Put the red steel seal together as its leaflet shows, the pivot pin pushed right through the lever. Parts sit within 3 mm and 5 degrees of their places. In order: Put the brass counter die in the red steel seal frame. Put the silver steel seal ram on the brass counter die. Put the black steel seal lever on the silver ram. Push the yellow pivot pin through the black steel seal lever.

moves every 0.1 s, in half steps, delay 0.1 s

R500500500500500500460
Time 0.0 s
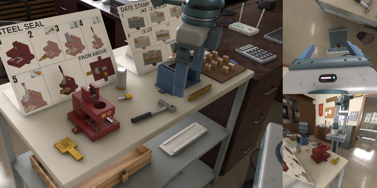C535 R526579372500600500544500590110e612499373

R490508503500500500460
R476520504500500500460
R456540507502504502480
R441556512502508502500
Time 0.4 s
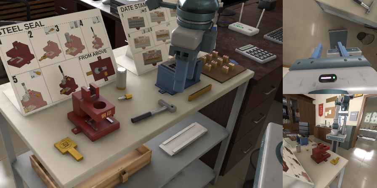C535 R521583373499600501544500590050e607500374

R427566515502510504500
R419572518504510506500
R415574520504512506500
R415574520504512506500
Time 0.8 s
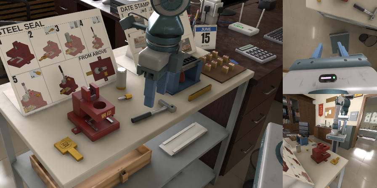C535 R508595376497600503550499587050e594502375

R413574522505512508500
R415574522505512508500
R416572524505514508500
R414572526505514508500
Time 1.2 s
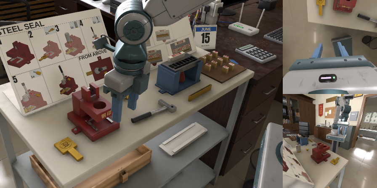C535 R491610380494600506557499582050e575509377

R414572526505512508500
R414572526505512508500
R414572528505512508500
R414570528503512508500
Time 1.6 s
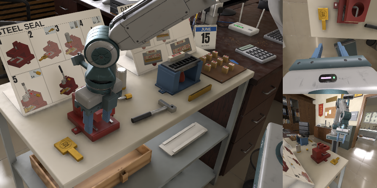C535 R471627386490599510565499576050e553523378

R426572525502510506500
R439572520502508506500
R461564511
R482548505
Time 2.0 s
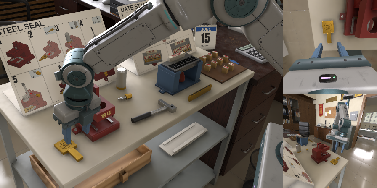C535 R459641390488599512570500572050e541536379

R494528502
R500512500
hold
hold
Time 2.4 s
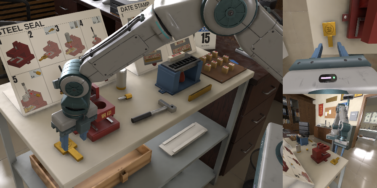C535 R458645390487598512570500572050e539538379

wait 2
R504516500
R506532498
R506544498
R502542498
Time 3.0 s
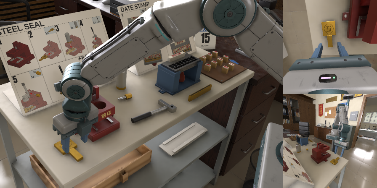C535 R459648390487598512570500572050e538539379

R502538500
R502532500
R502518500
R502508500
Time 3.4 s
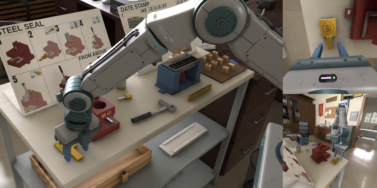C535 R459656390487598512570500572050e536543379

hold
R500500500
R500500500500500500460
R498500500500500500460
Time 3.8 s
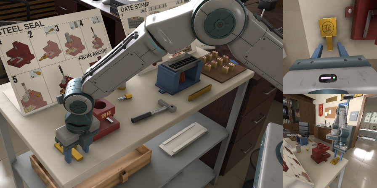C535 R460657390487598512569500572050e535543379

R498502498500498498462
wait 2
R500502500500500500500
R500498500
R502484500
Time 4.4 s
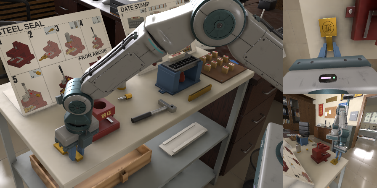C535 R459657390488599512569500572019e535544379

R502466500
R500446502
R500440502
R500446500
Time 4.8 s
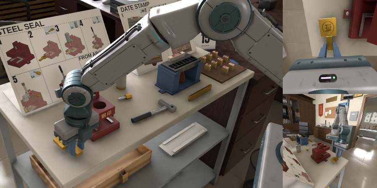C535 R459650390488599512569500572019e537541379

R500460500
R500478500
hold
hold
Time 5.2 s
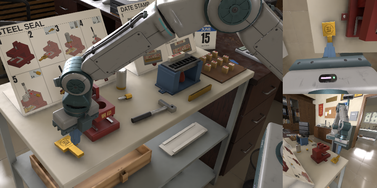C535 R459643390488599512569500572000e540536379

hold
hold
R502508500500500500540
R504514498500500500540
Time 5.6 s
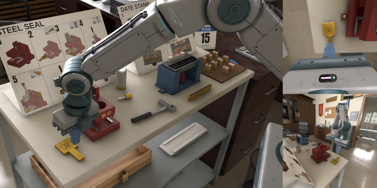C535 R459643390488598512569500572000e540536378

R504514498500500500540
hold
hold
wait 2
R502514500500498500500
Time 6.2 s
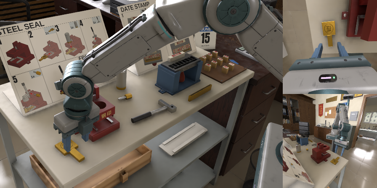C535 R460645390488598512569500572050e540537378

R504530500
R504544500500498500500
R502544500500498502500
R500540500
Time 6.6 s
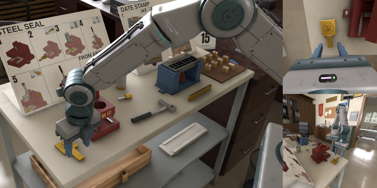C535 R461652390488599512568500573050e538539378

R500532500
R500518500
R500506500
hold
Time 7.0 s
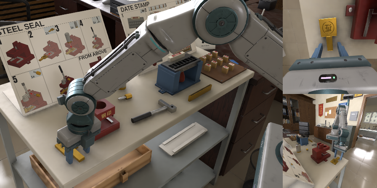C535 R461657390487598512568500574050e536542378

hold
R500502500498500498460
R502502500498500498460
R500502500500500500465
hold
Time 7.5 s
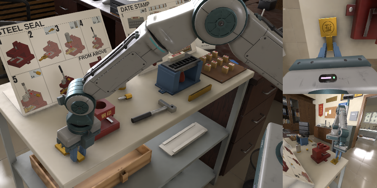C535 R461657389487599511568500574020e536543379

hold
R500498500
R500484500
R500464500
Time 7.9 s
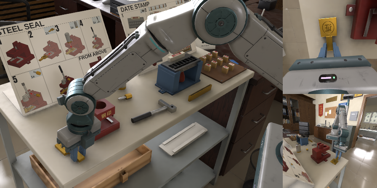C535 R461657389487599511568500574019e536543379

R500446500
R500438500
R500446500
R500458500
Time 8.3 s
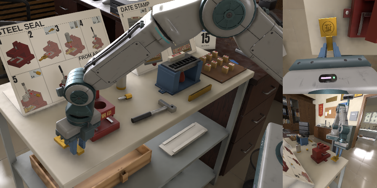C535 R461649389487599511568500574019e539538379

R500478502
hold
hold
hold
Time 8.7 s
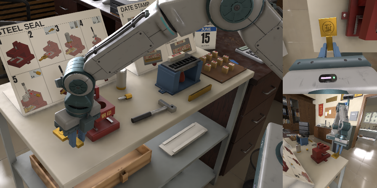C535 R461643389487599511568500574019e541536379

R521504509
R543508517
R572510525504504498500
R592508527508506493500
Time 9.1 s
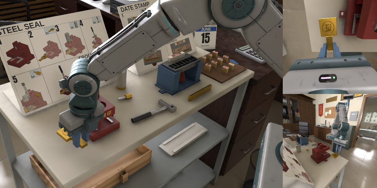C535 R465644391487599511568500574019e543534379

R610506522511510489500
R614500520513512487500
R582498530511510489500
R542498547507506491500
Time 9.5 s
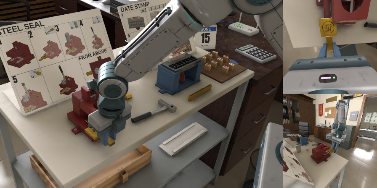C535 R485646396494598518572491569019e550525376

R502500552504502496500
R483502539
R483500519
hold
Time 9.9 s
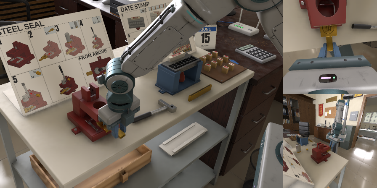C535 R489646405498598521573487567019e550526378

hold
hold
hold
R498504500502500500500
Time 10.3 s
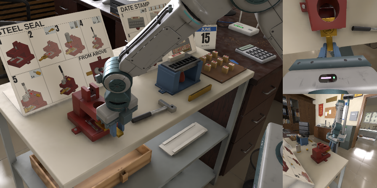C535 R488646405498598521573487567019e549526379

R498510502
R496512502
R494510504
R492506503
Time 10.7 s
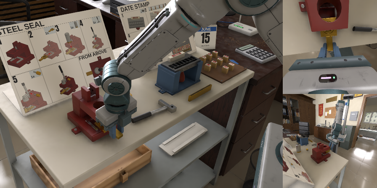C535 R487648406499598522573486567019e548528379

R490502501500498502500
R490502503496498506500
R490502505491498511500
R489502509487498515500
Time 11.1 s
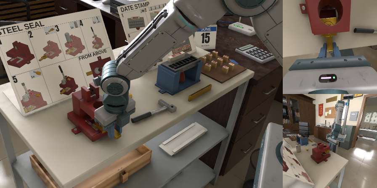C535 R486649407497598520573489567019e547528380

R489502511487498515500
R489502513491500511500
R489502515
R489500515500500502500
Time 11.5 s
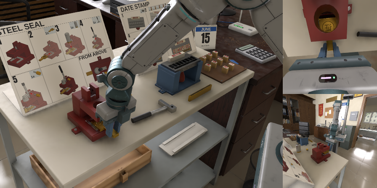C535 R484650409489599513574500568019e549528387

R491498513
R494498506
hold
R498500502
hold
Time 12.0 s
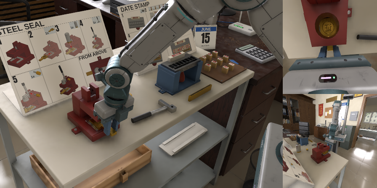C535 R482650411488599513573500568019e548529388

R498500502500500500518
R498500500
hold
R502502498
R504498498
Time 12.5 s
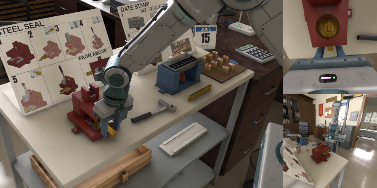C535 R482650411488599513573500568037e548529388

R506480496
R507454491
R509424491
R509404491
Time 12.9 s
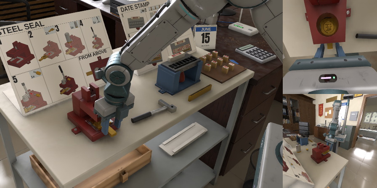C535 R483646410488599513573500568037e551526387

R506396496
R504400496
R502422498
R502446498
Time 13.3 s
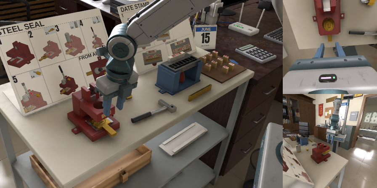C535 R484624408488598513573500568037e563516385

R502472500
hold
hold
hold
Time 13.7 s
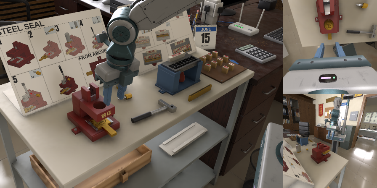C535 R484619408488598513573500568037e565515384

B504500503
B516500512
B533501524
R494502498 B547501535
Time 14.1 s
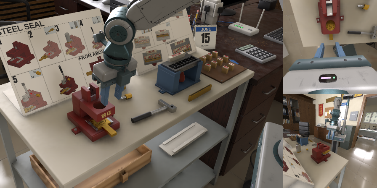C535 R481619407488598513572500569037e562515385

B553502539
B551502537
R502500500 B542501531
B527501518
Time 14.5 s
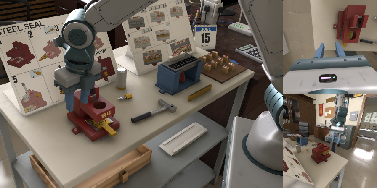C535 R456619398487599511564500577037e539515385

R504498504
R504496502
hold
hold
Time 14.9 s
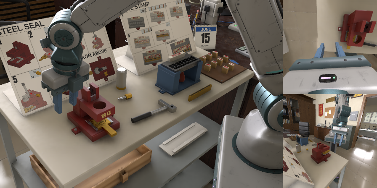C535 R453619398487598511563500578037e536515386

hold
hold
R505496520500500500532
R509494543500498500500
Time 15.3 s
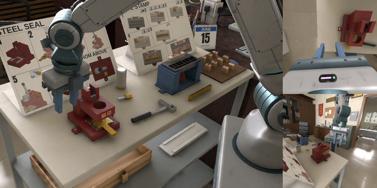C535 R453619398487598511563500578040e536515386

R515488573498494498500
R521484593498490496500
R524484607498488494500
R528486610498488494500
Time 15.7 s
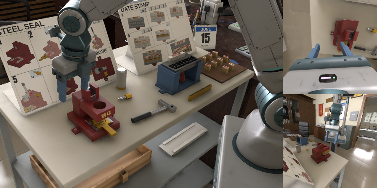C535 R457616416488599509558499581069e539514394

R532490612497486492500
R534492614497486492500
R536498614498486494500
R540500611498486494500
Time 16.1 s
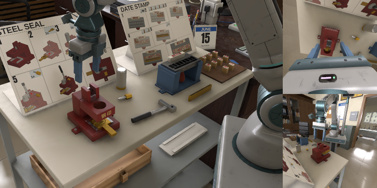C535 R463615436492599507551498586069e540515402

R544506609496486494500
R546508607496486494500
R550512607498486494500
R552514605498486494500
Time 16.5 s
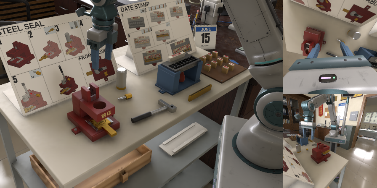C535 R472616458495600503542499591069e541517413

R554518602496486494500
R555524600496486494500
R551534589498488496500
R539542571500492498500
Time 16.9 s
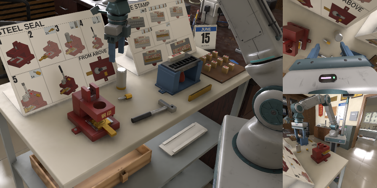C535 R483620479499600500533500595069e543522425

R523546542
R509540517
R502524502
hold
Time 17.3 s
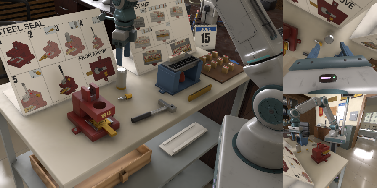C535 R487628487500600500530500595069e542527432

hold
hold
hold
R496514498
R492530497
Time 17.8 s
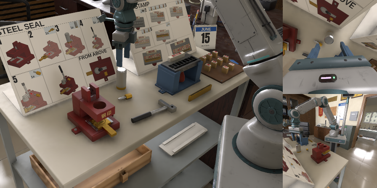C535 R487630487500600500530500595069e542527432

R492542497
R494544498
R498540500
R500532500
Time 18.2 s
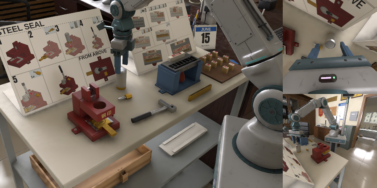C535 R486638486500600500530500595069e539531434

R500520500
hold
hold
hold
R502500500498500500460
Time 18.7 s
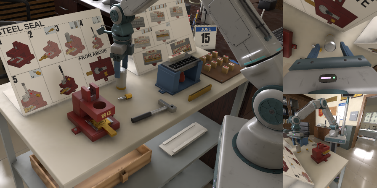C535 R486641486500600500530500595069e538532435

R502500502498500500460
R502500502500500500460
R500500500500500500461
hold
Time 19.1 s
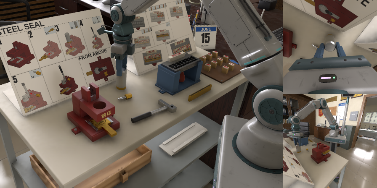C535 R486641486500600500530500595040e538532435

R500498502
R500484500
R498466500
R498444498502500500500
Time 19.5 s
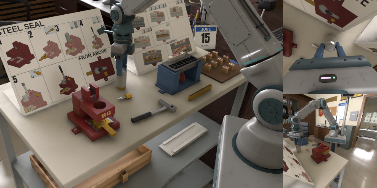C535 R486640486500600499530501595040e539532435

R500434498
R500438500
R500452502
R502472500
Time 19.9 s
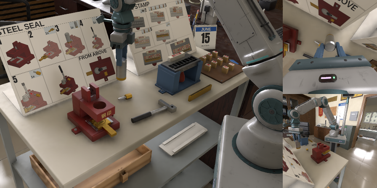C535 R486629486500600500530500595040e541528432

hold
hold
hold
R501490480
R503484460
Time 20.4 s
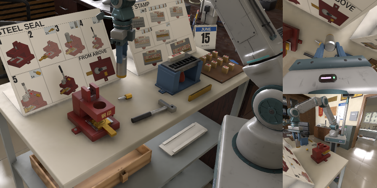C535 R486627486500600500530500595040e542526431

R505476431
R508470417
R509468401
R509466397
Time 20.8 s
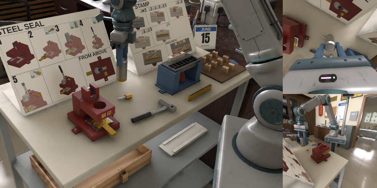C535 R487623472500600500530500595040e544521424

R508466393
R506466393498500500500
R502466394
R498464396
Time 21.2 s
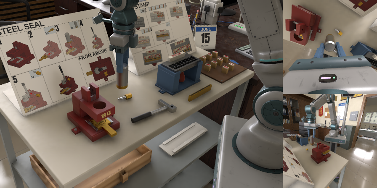C535 R488616448500600499530501595040e552510409

R489460397
R479458401
R459456411
R443458428
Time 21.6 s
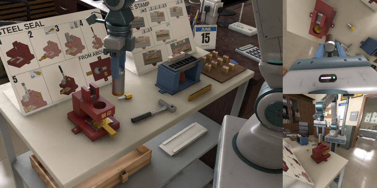C535 R485610430500600499530501595040e555507401

R437480454
R442508478
R466526494
R486528499
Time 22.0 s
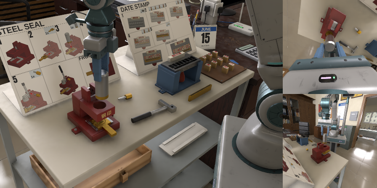C535 R473609422500600499530501595040e550509399

R500516500
hold
R502496502
hold
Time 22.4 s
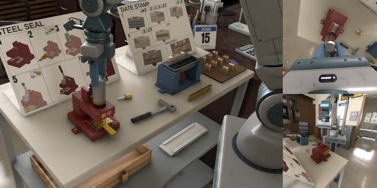C535 R473612422500600499530501595040e547511400

hold
hold
R500504498500498500500
R500512496
R500516496
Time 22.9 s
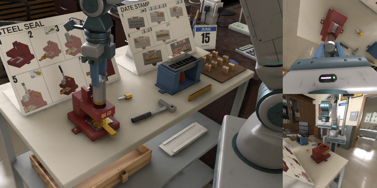C535 R473614422500600499530501595040e546511400

R500514498
R500512500
R500514500
R500508500
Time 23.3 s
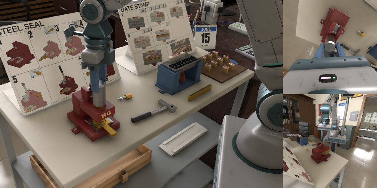C535 R473617421500600499530501596040e545512401

hold
hold
hold
R500510500
R500526500
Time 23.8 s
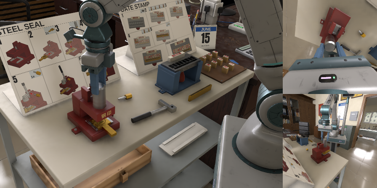C535 R473619421500600499530501596040e544512401

R500538500
R500538500
R500534500
R500528500
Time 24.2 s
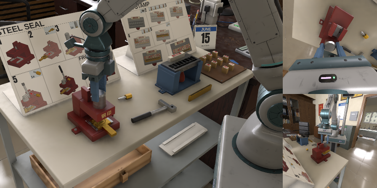C535 R473626421500600499529501596040e541514402

R500520500
R500512500
R500502500
hold
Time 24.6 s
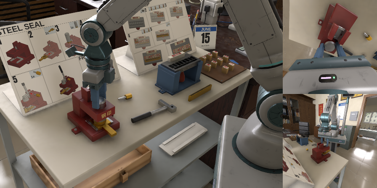C535 R473632421500600499529501596040e538516403

hold
R500502500500500500517
R500500498
hold
R502494500
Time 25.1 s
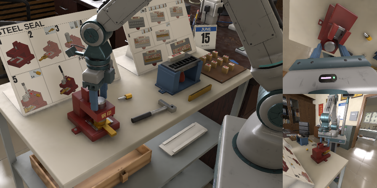C535 R473632421500600499529501596057e538516403

R502478500
R502460500
R500450500
R502456500
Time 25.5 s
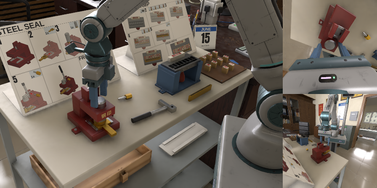C535 R473628421500600499529501596057e540515402

R500472500
hold
hold
hold
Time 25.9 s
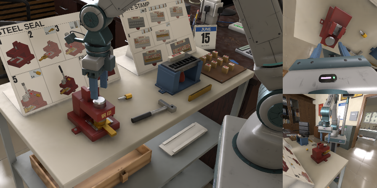C535 R473621421500600499530501596057e543513401

R519504511502492496490
R536510521503486492500
R546514529507476487500
R548518529509470485500
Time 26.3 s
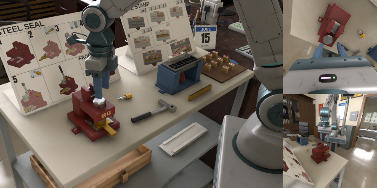C535 R477623424504600501523498597047e544512402

R550520526509466483500
R550520526509466481500
R550518526509466479500
R550520526507466479500
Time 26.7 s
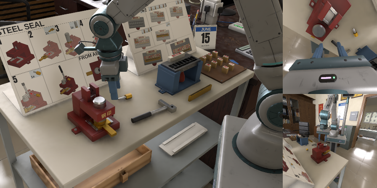C535 R486626428513599508502492600047e544513402

R550520526505466480500
R550520526504466478500
R548520525504466478500
R548520523504468478500
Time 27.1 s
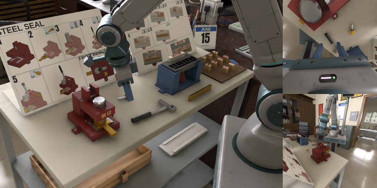C535 R498631434526595517473490596047e542514404

R548520525502468476500
R548522525500468474500
R544530523500470476500e481516517
R537540519500474478500
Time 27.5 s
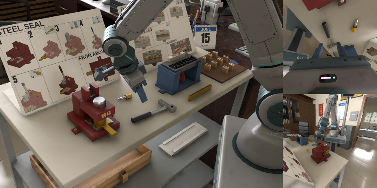C535 R507635439536590525451495587047e539516406

R525544512499484486500
R510542505
R502526502
R500510500
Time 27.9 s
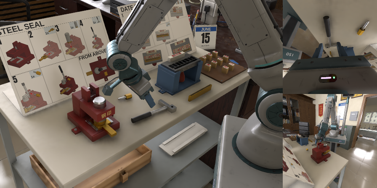C535 R512643441541587529442500582047e535519408

hold
hold
hold
R502516498
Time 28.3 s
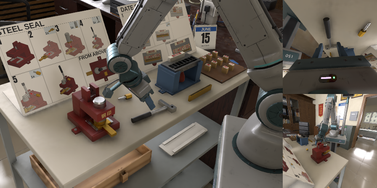C535 R512644441541587529443500582047e534520408

R504534496502500500500
R502546496
R500548498
R500544500
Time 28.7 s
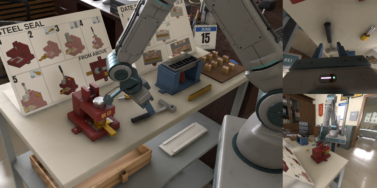C535 R512651440541586529443500582047e531523409

R502536500
R500520500
hold
hold
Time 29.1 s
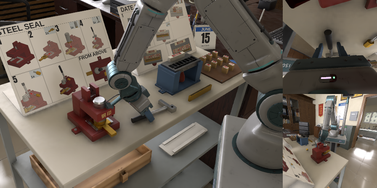C535 R512657440541586529443500582047e526528410

hold
R502504502500500500460
R502508502500500500460
R502508502500500500460
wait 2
R502504502
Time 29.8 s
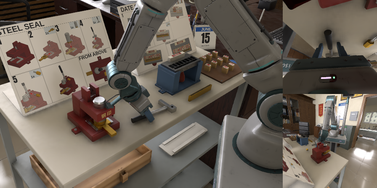C535 R512657440541586529443500582042e526528410

R502490500500498500472
R504470498
R502448500502500500500
R502438500
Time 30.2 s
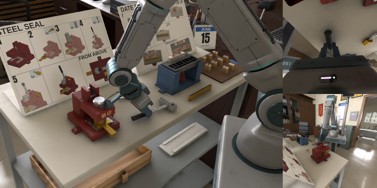C535 R512653440541587529442500582017e528526410

R500446500
R500460500
R500478500
hold
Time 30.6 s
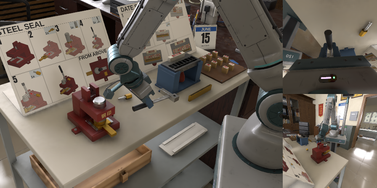C535 R512644440541587529443500582017e534520408

hold
R500498500
R500494500
R496480494504506502500
R491464491510516503500
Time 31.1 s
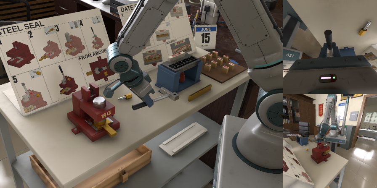C535 R512643440541586529443500582017e535519407

R489458489517524507500
R489464489519530509500
R489468491521532511500
R491470493521534509500
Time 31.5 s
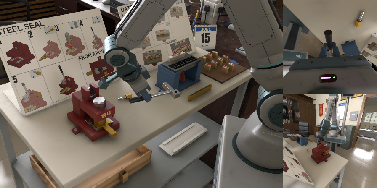C535 R510635438542586531459487590017e538516403

R492472495523534510500
R492474495523534510500
R489472493521532511500
R489472493521532511500
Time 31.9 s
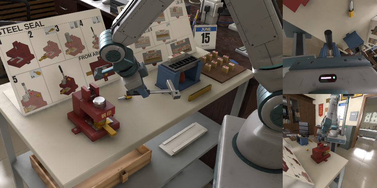C535 R508630437543584534483471594017e538515399

R490472495521532511500
R490474495523532510500
R487474493523532512500
R487474493523532512500
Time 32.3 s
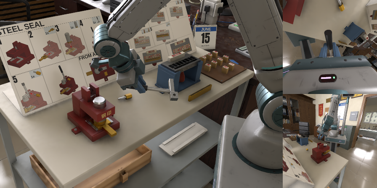C535 R506625436544582536507457590017e539514395

R487472493521532513500
R488474495521532511500
R488474495523532512500
R488474495523532512500
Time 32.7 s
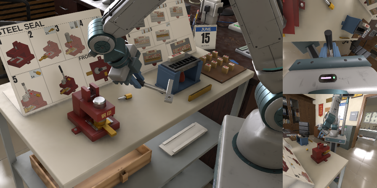C535 R503619434545580539534444576017e539513391

R488474495523530512500
R486474495521530513500
R486474495523530514500
R484474495523532514500
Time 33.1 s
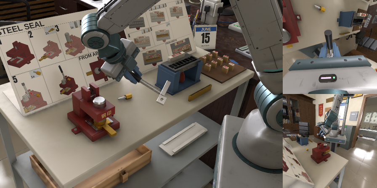C535 R500614434546579540553439559017e539513389

R484474495523530514500
R484476495523530514500
R486476495523530514500
R486478495521528513500
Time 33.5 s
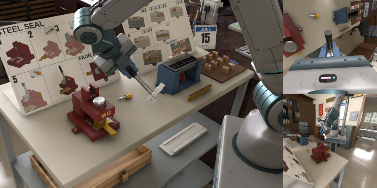C535 R497610433547577543570438535017e539513387

R490486497513518507500
R496494498
hold
R500498500500500500500
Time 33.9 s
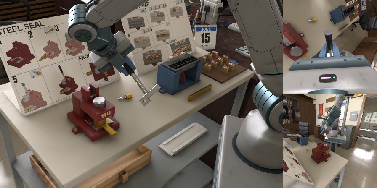C535 R495607432548576544576439523017e538514385

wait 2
R494490498508512505500
R488480497517524513500
R484476495523530516500
R484476495523528516500
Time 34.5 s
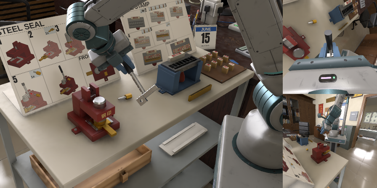C535 R494606432548576545580442513017e537514384

R482476495523528516500
R482476495523530516500
R482478495525530516500
R482478495525528516500
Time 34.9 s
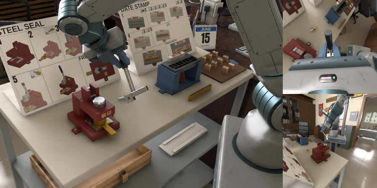C535 R490600431548574547587454483017e535515381

R480478495523528516500
R480476497523528516500
R482478497523528516500
R482480495523528518500
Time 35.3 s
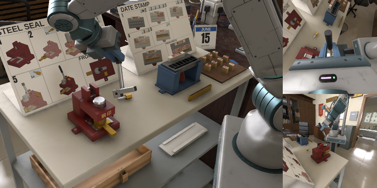C535 R486597430549572549586467461017e534517379

R480478495523528518500
R480478497523526518500
R480480497525526518500
R478480496525526518500
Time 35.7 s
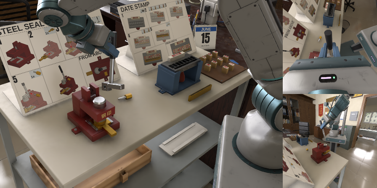C535 R482592430550570551580486441017e531519376

R470482494523526518500
R464488495521522517500
R472508496513514511500
R486524497506506504500
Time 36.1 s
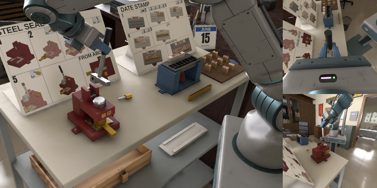C535 R476589429550568554568507427017e527522373

R498522500
R500510500500500500500
hold
hold
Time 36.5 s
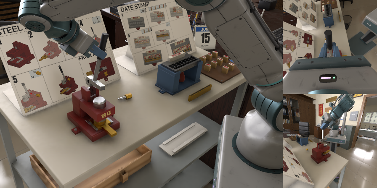C535 R474593428551567554566510426017e524525373

hold
R500506500
R502512502
R502516502500498500500
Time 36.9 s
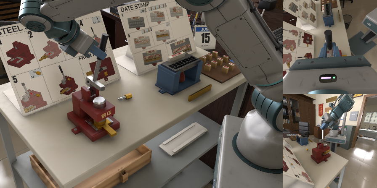C535 R474594428551567554566510426017e524525373

R504512500
R504508500
R504504502
R498500498507500491500
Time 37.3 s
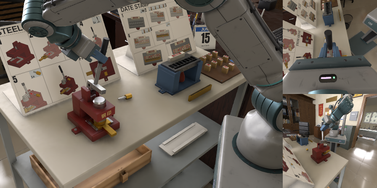C535 R475597429550567555567510426017e524525372

R489500489515500483500
R481502481520502478500
R481506481519502481500
R485512489513500487500
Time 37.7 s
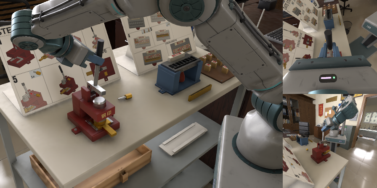C535 R472597426557556560567510427017e519530370

R492518495
R498514498
R500506500
hold
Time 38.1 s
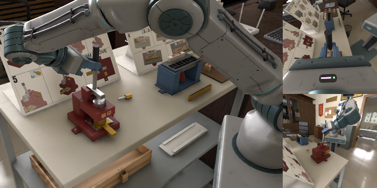C535 R471600425559551563568510427017e515536367

hold
R492500507
R489502511
R489508511
R494512504
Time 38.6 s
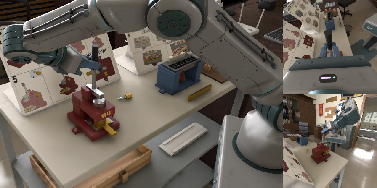C535 R470600426559551562568510427017e514537368

R498514500
R500512498
R500508498
hold
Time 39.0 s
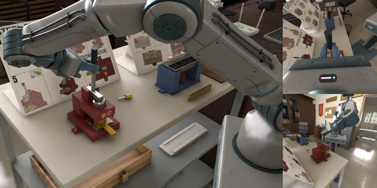C535 R470603427560551562568510427017e513538368

hold
hold
R500502500500500500523
R500500500
hold
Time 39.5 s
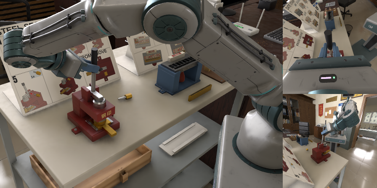C535 R470603426559550563568511427017e512539368

R500496500
R495490492
R487484485
R478476476
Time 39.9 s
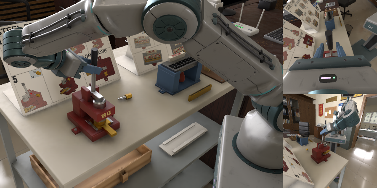C535 R469602426560550563568511427040e513539368

R474472474
R478476476
R485482483
R491490491
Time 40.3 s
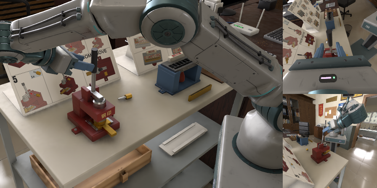C535 R464597421559551563568511427040e512540367

hold
hold
hold
R508480503498500502506
R517460507496500506500e525462512
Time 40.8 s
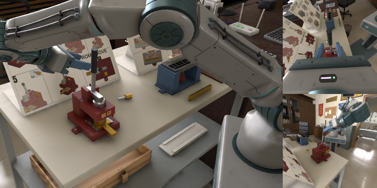C535 R463596420559550563568511427040e512540367

R525438514491500515500
R530432522484498523500
R531436534478498530500
R533448542476500532500
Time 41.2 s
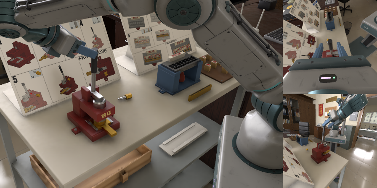C535 R467586422554559560567512427046e520530370

R530474554476500532500
R527498564476500534500
R525522566474500534500
R523538563474500532500
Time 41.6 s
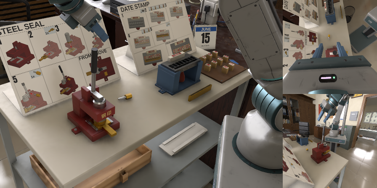C535 R474579433538579548564515425046e534517378

R520552557474500532500
R520558551474500532500
R521560547474500534500
R521562543474500532500
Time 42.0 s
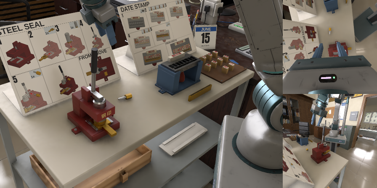C535 R478589444519593532561515422046e543511386

R521564539474500532500
R521566537472500532500
R521568535472500532500
R520568533472500532500
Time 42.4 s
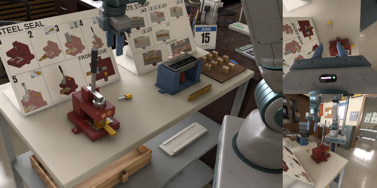C535 R482602453497599515557514419046e548509395

R518568531472500530500
R520566531470500530500
R520566531470500532500
R522566530470500532500
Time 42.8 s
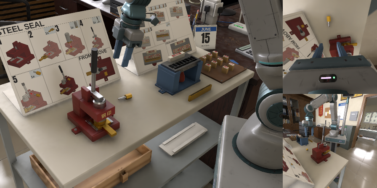C535 R487616459476597495554509417046e550511407

R522564530470500530500
R520566531472500528500
R520574531476500524500
R518578527481500519500
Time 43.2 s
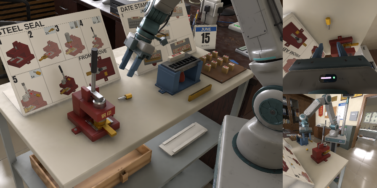C535 R492631466455586475552502415046e551520430

R511568515
R504550506496500504500
R500524500
R502510500
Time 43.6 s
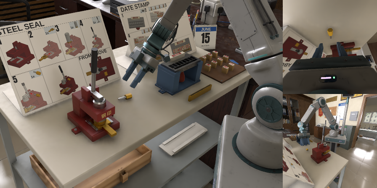C535 R494643469450581469552500415046e550527438

hold
hold
hold
R502514498
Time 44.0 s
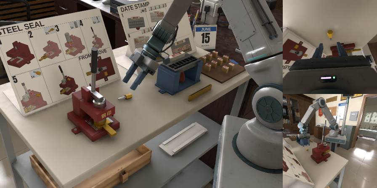C535 R494644469450581469552500415046e550528439

R506530496
R506544496
R504544498500502500500
R502540498
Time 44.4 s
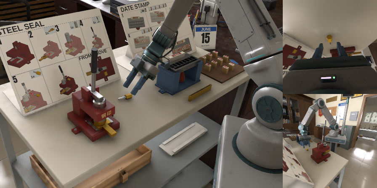C535 R495652468450581469552500415046e549531442

R500534500
R500520500
hold
hold
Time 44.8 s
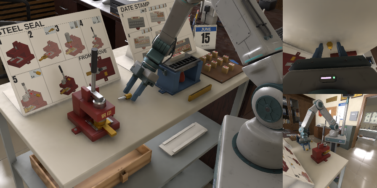C535 R495657468450581469552500415046e548534445

hold
R500502502500500500460
R500504502500500500460
R502504500500500500472
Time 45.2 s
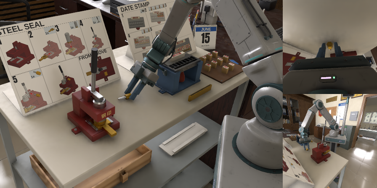C535 R495657468450581469552500415019e548535445

R502502500
hold
R500500500
R500484500
R500466498
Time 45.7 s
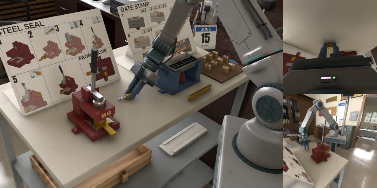C535 R495657468450581469552500414019e548535445

R500448498
R500442498
R500448500
R500462500
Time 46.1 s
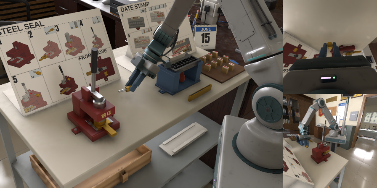C535 R495645468450581470552500414019e550527439

R500480500
hold
hold
hold
R491492487500498500500
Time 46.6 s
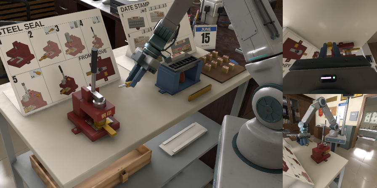C535 R495643468450581470552500414019e551526438

R480482473500494500500
R469468456500488500500
R462460445500484500500
R459452437500480502500
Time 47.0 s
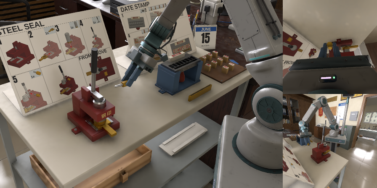C535 R490637460452581466558500418019e550523432

R459446431500478502500
R461454435500482502500
R464466442498488500500
R469482458498494500500
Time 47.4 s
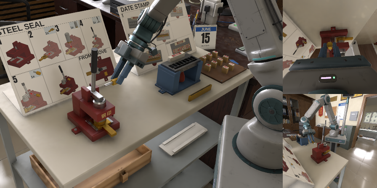C535 R483629449455581461567501425019e549519426

R474494472
R485500485
R494500494
hold
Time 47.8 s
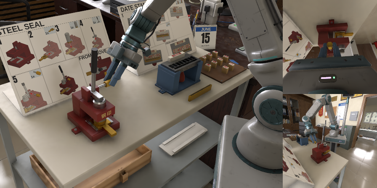C535 R478627444456580460568501427019e548518423

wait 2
R500502496
R497502492502502500500
R495502490
R491500491
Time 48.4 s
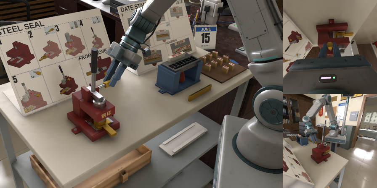C535 R478628443456581461567501426019e548518422

R489500491
R487500489
hold
hold
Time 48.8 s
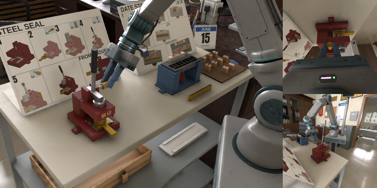C535 R476628441456581461567501426019e547518421

hold
hold
hold
R494500494
R489500489
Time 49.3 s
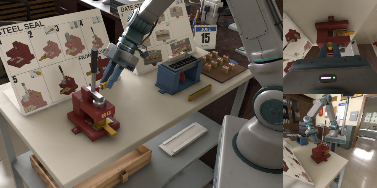C535 R476628441456581461567501426019e547518421

R485500487
R485500487
R487500489
R487500489
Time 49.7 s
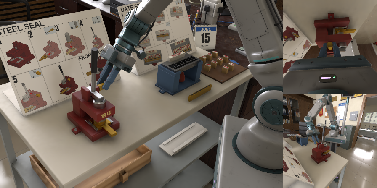C535 R473628438456581461567501426019e546518420

R489500493
R492500495
R496500496
hold
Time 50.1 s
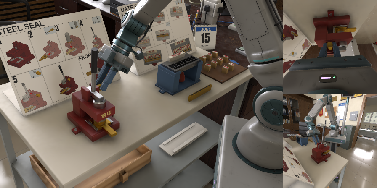C535 R471628437456581461567501426019e545518420

hold
R498500498500500500519
R498500500
R500500502
R504498504
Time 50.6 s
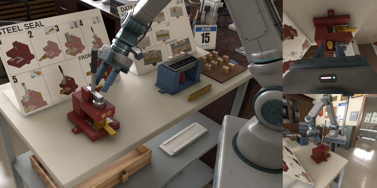C535 R471628436456581461567501426038e545518419

R513484511
R524468520
R539446533
R547434543500500500540
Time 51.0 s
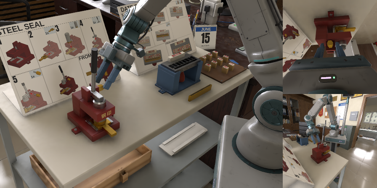C535 R473625439456581461567501426038e547517419

R551430546500500500540
R549434545500500500530
R539446533
R528462524
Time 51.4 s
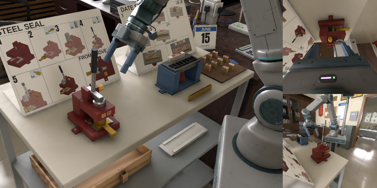C535 R484610449455581461567502426080e557511416

R513482511
hold
R500500500
R500500500
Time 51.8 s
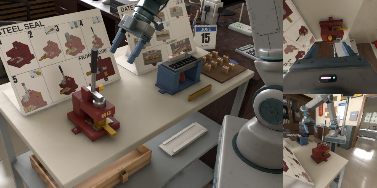C535 R487606451456581461567501426080e558510415

hold
hold
hold
hold
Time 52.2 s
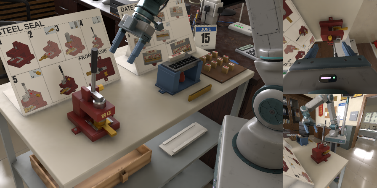C535 R487606451456581461567501426080e558510415

hold
hold
hold
hold
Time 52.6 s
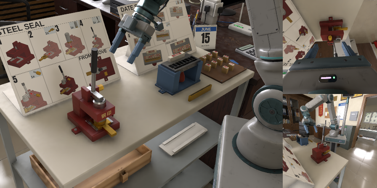C535 R487606451456581461567501426080e558510415

done
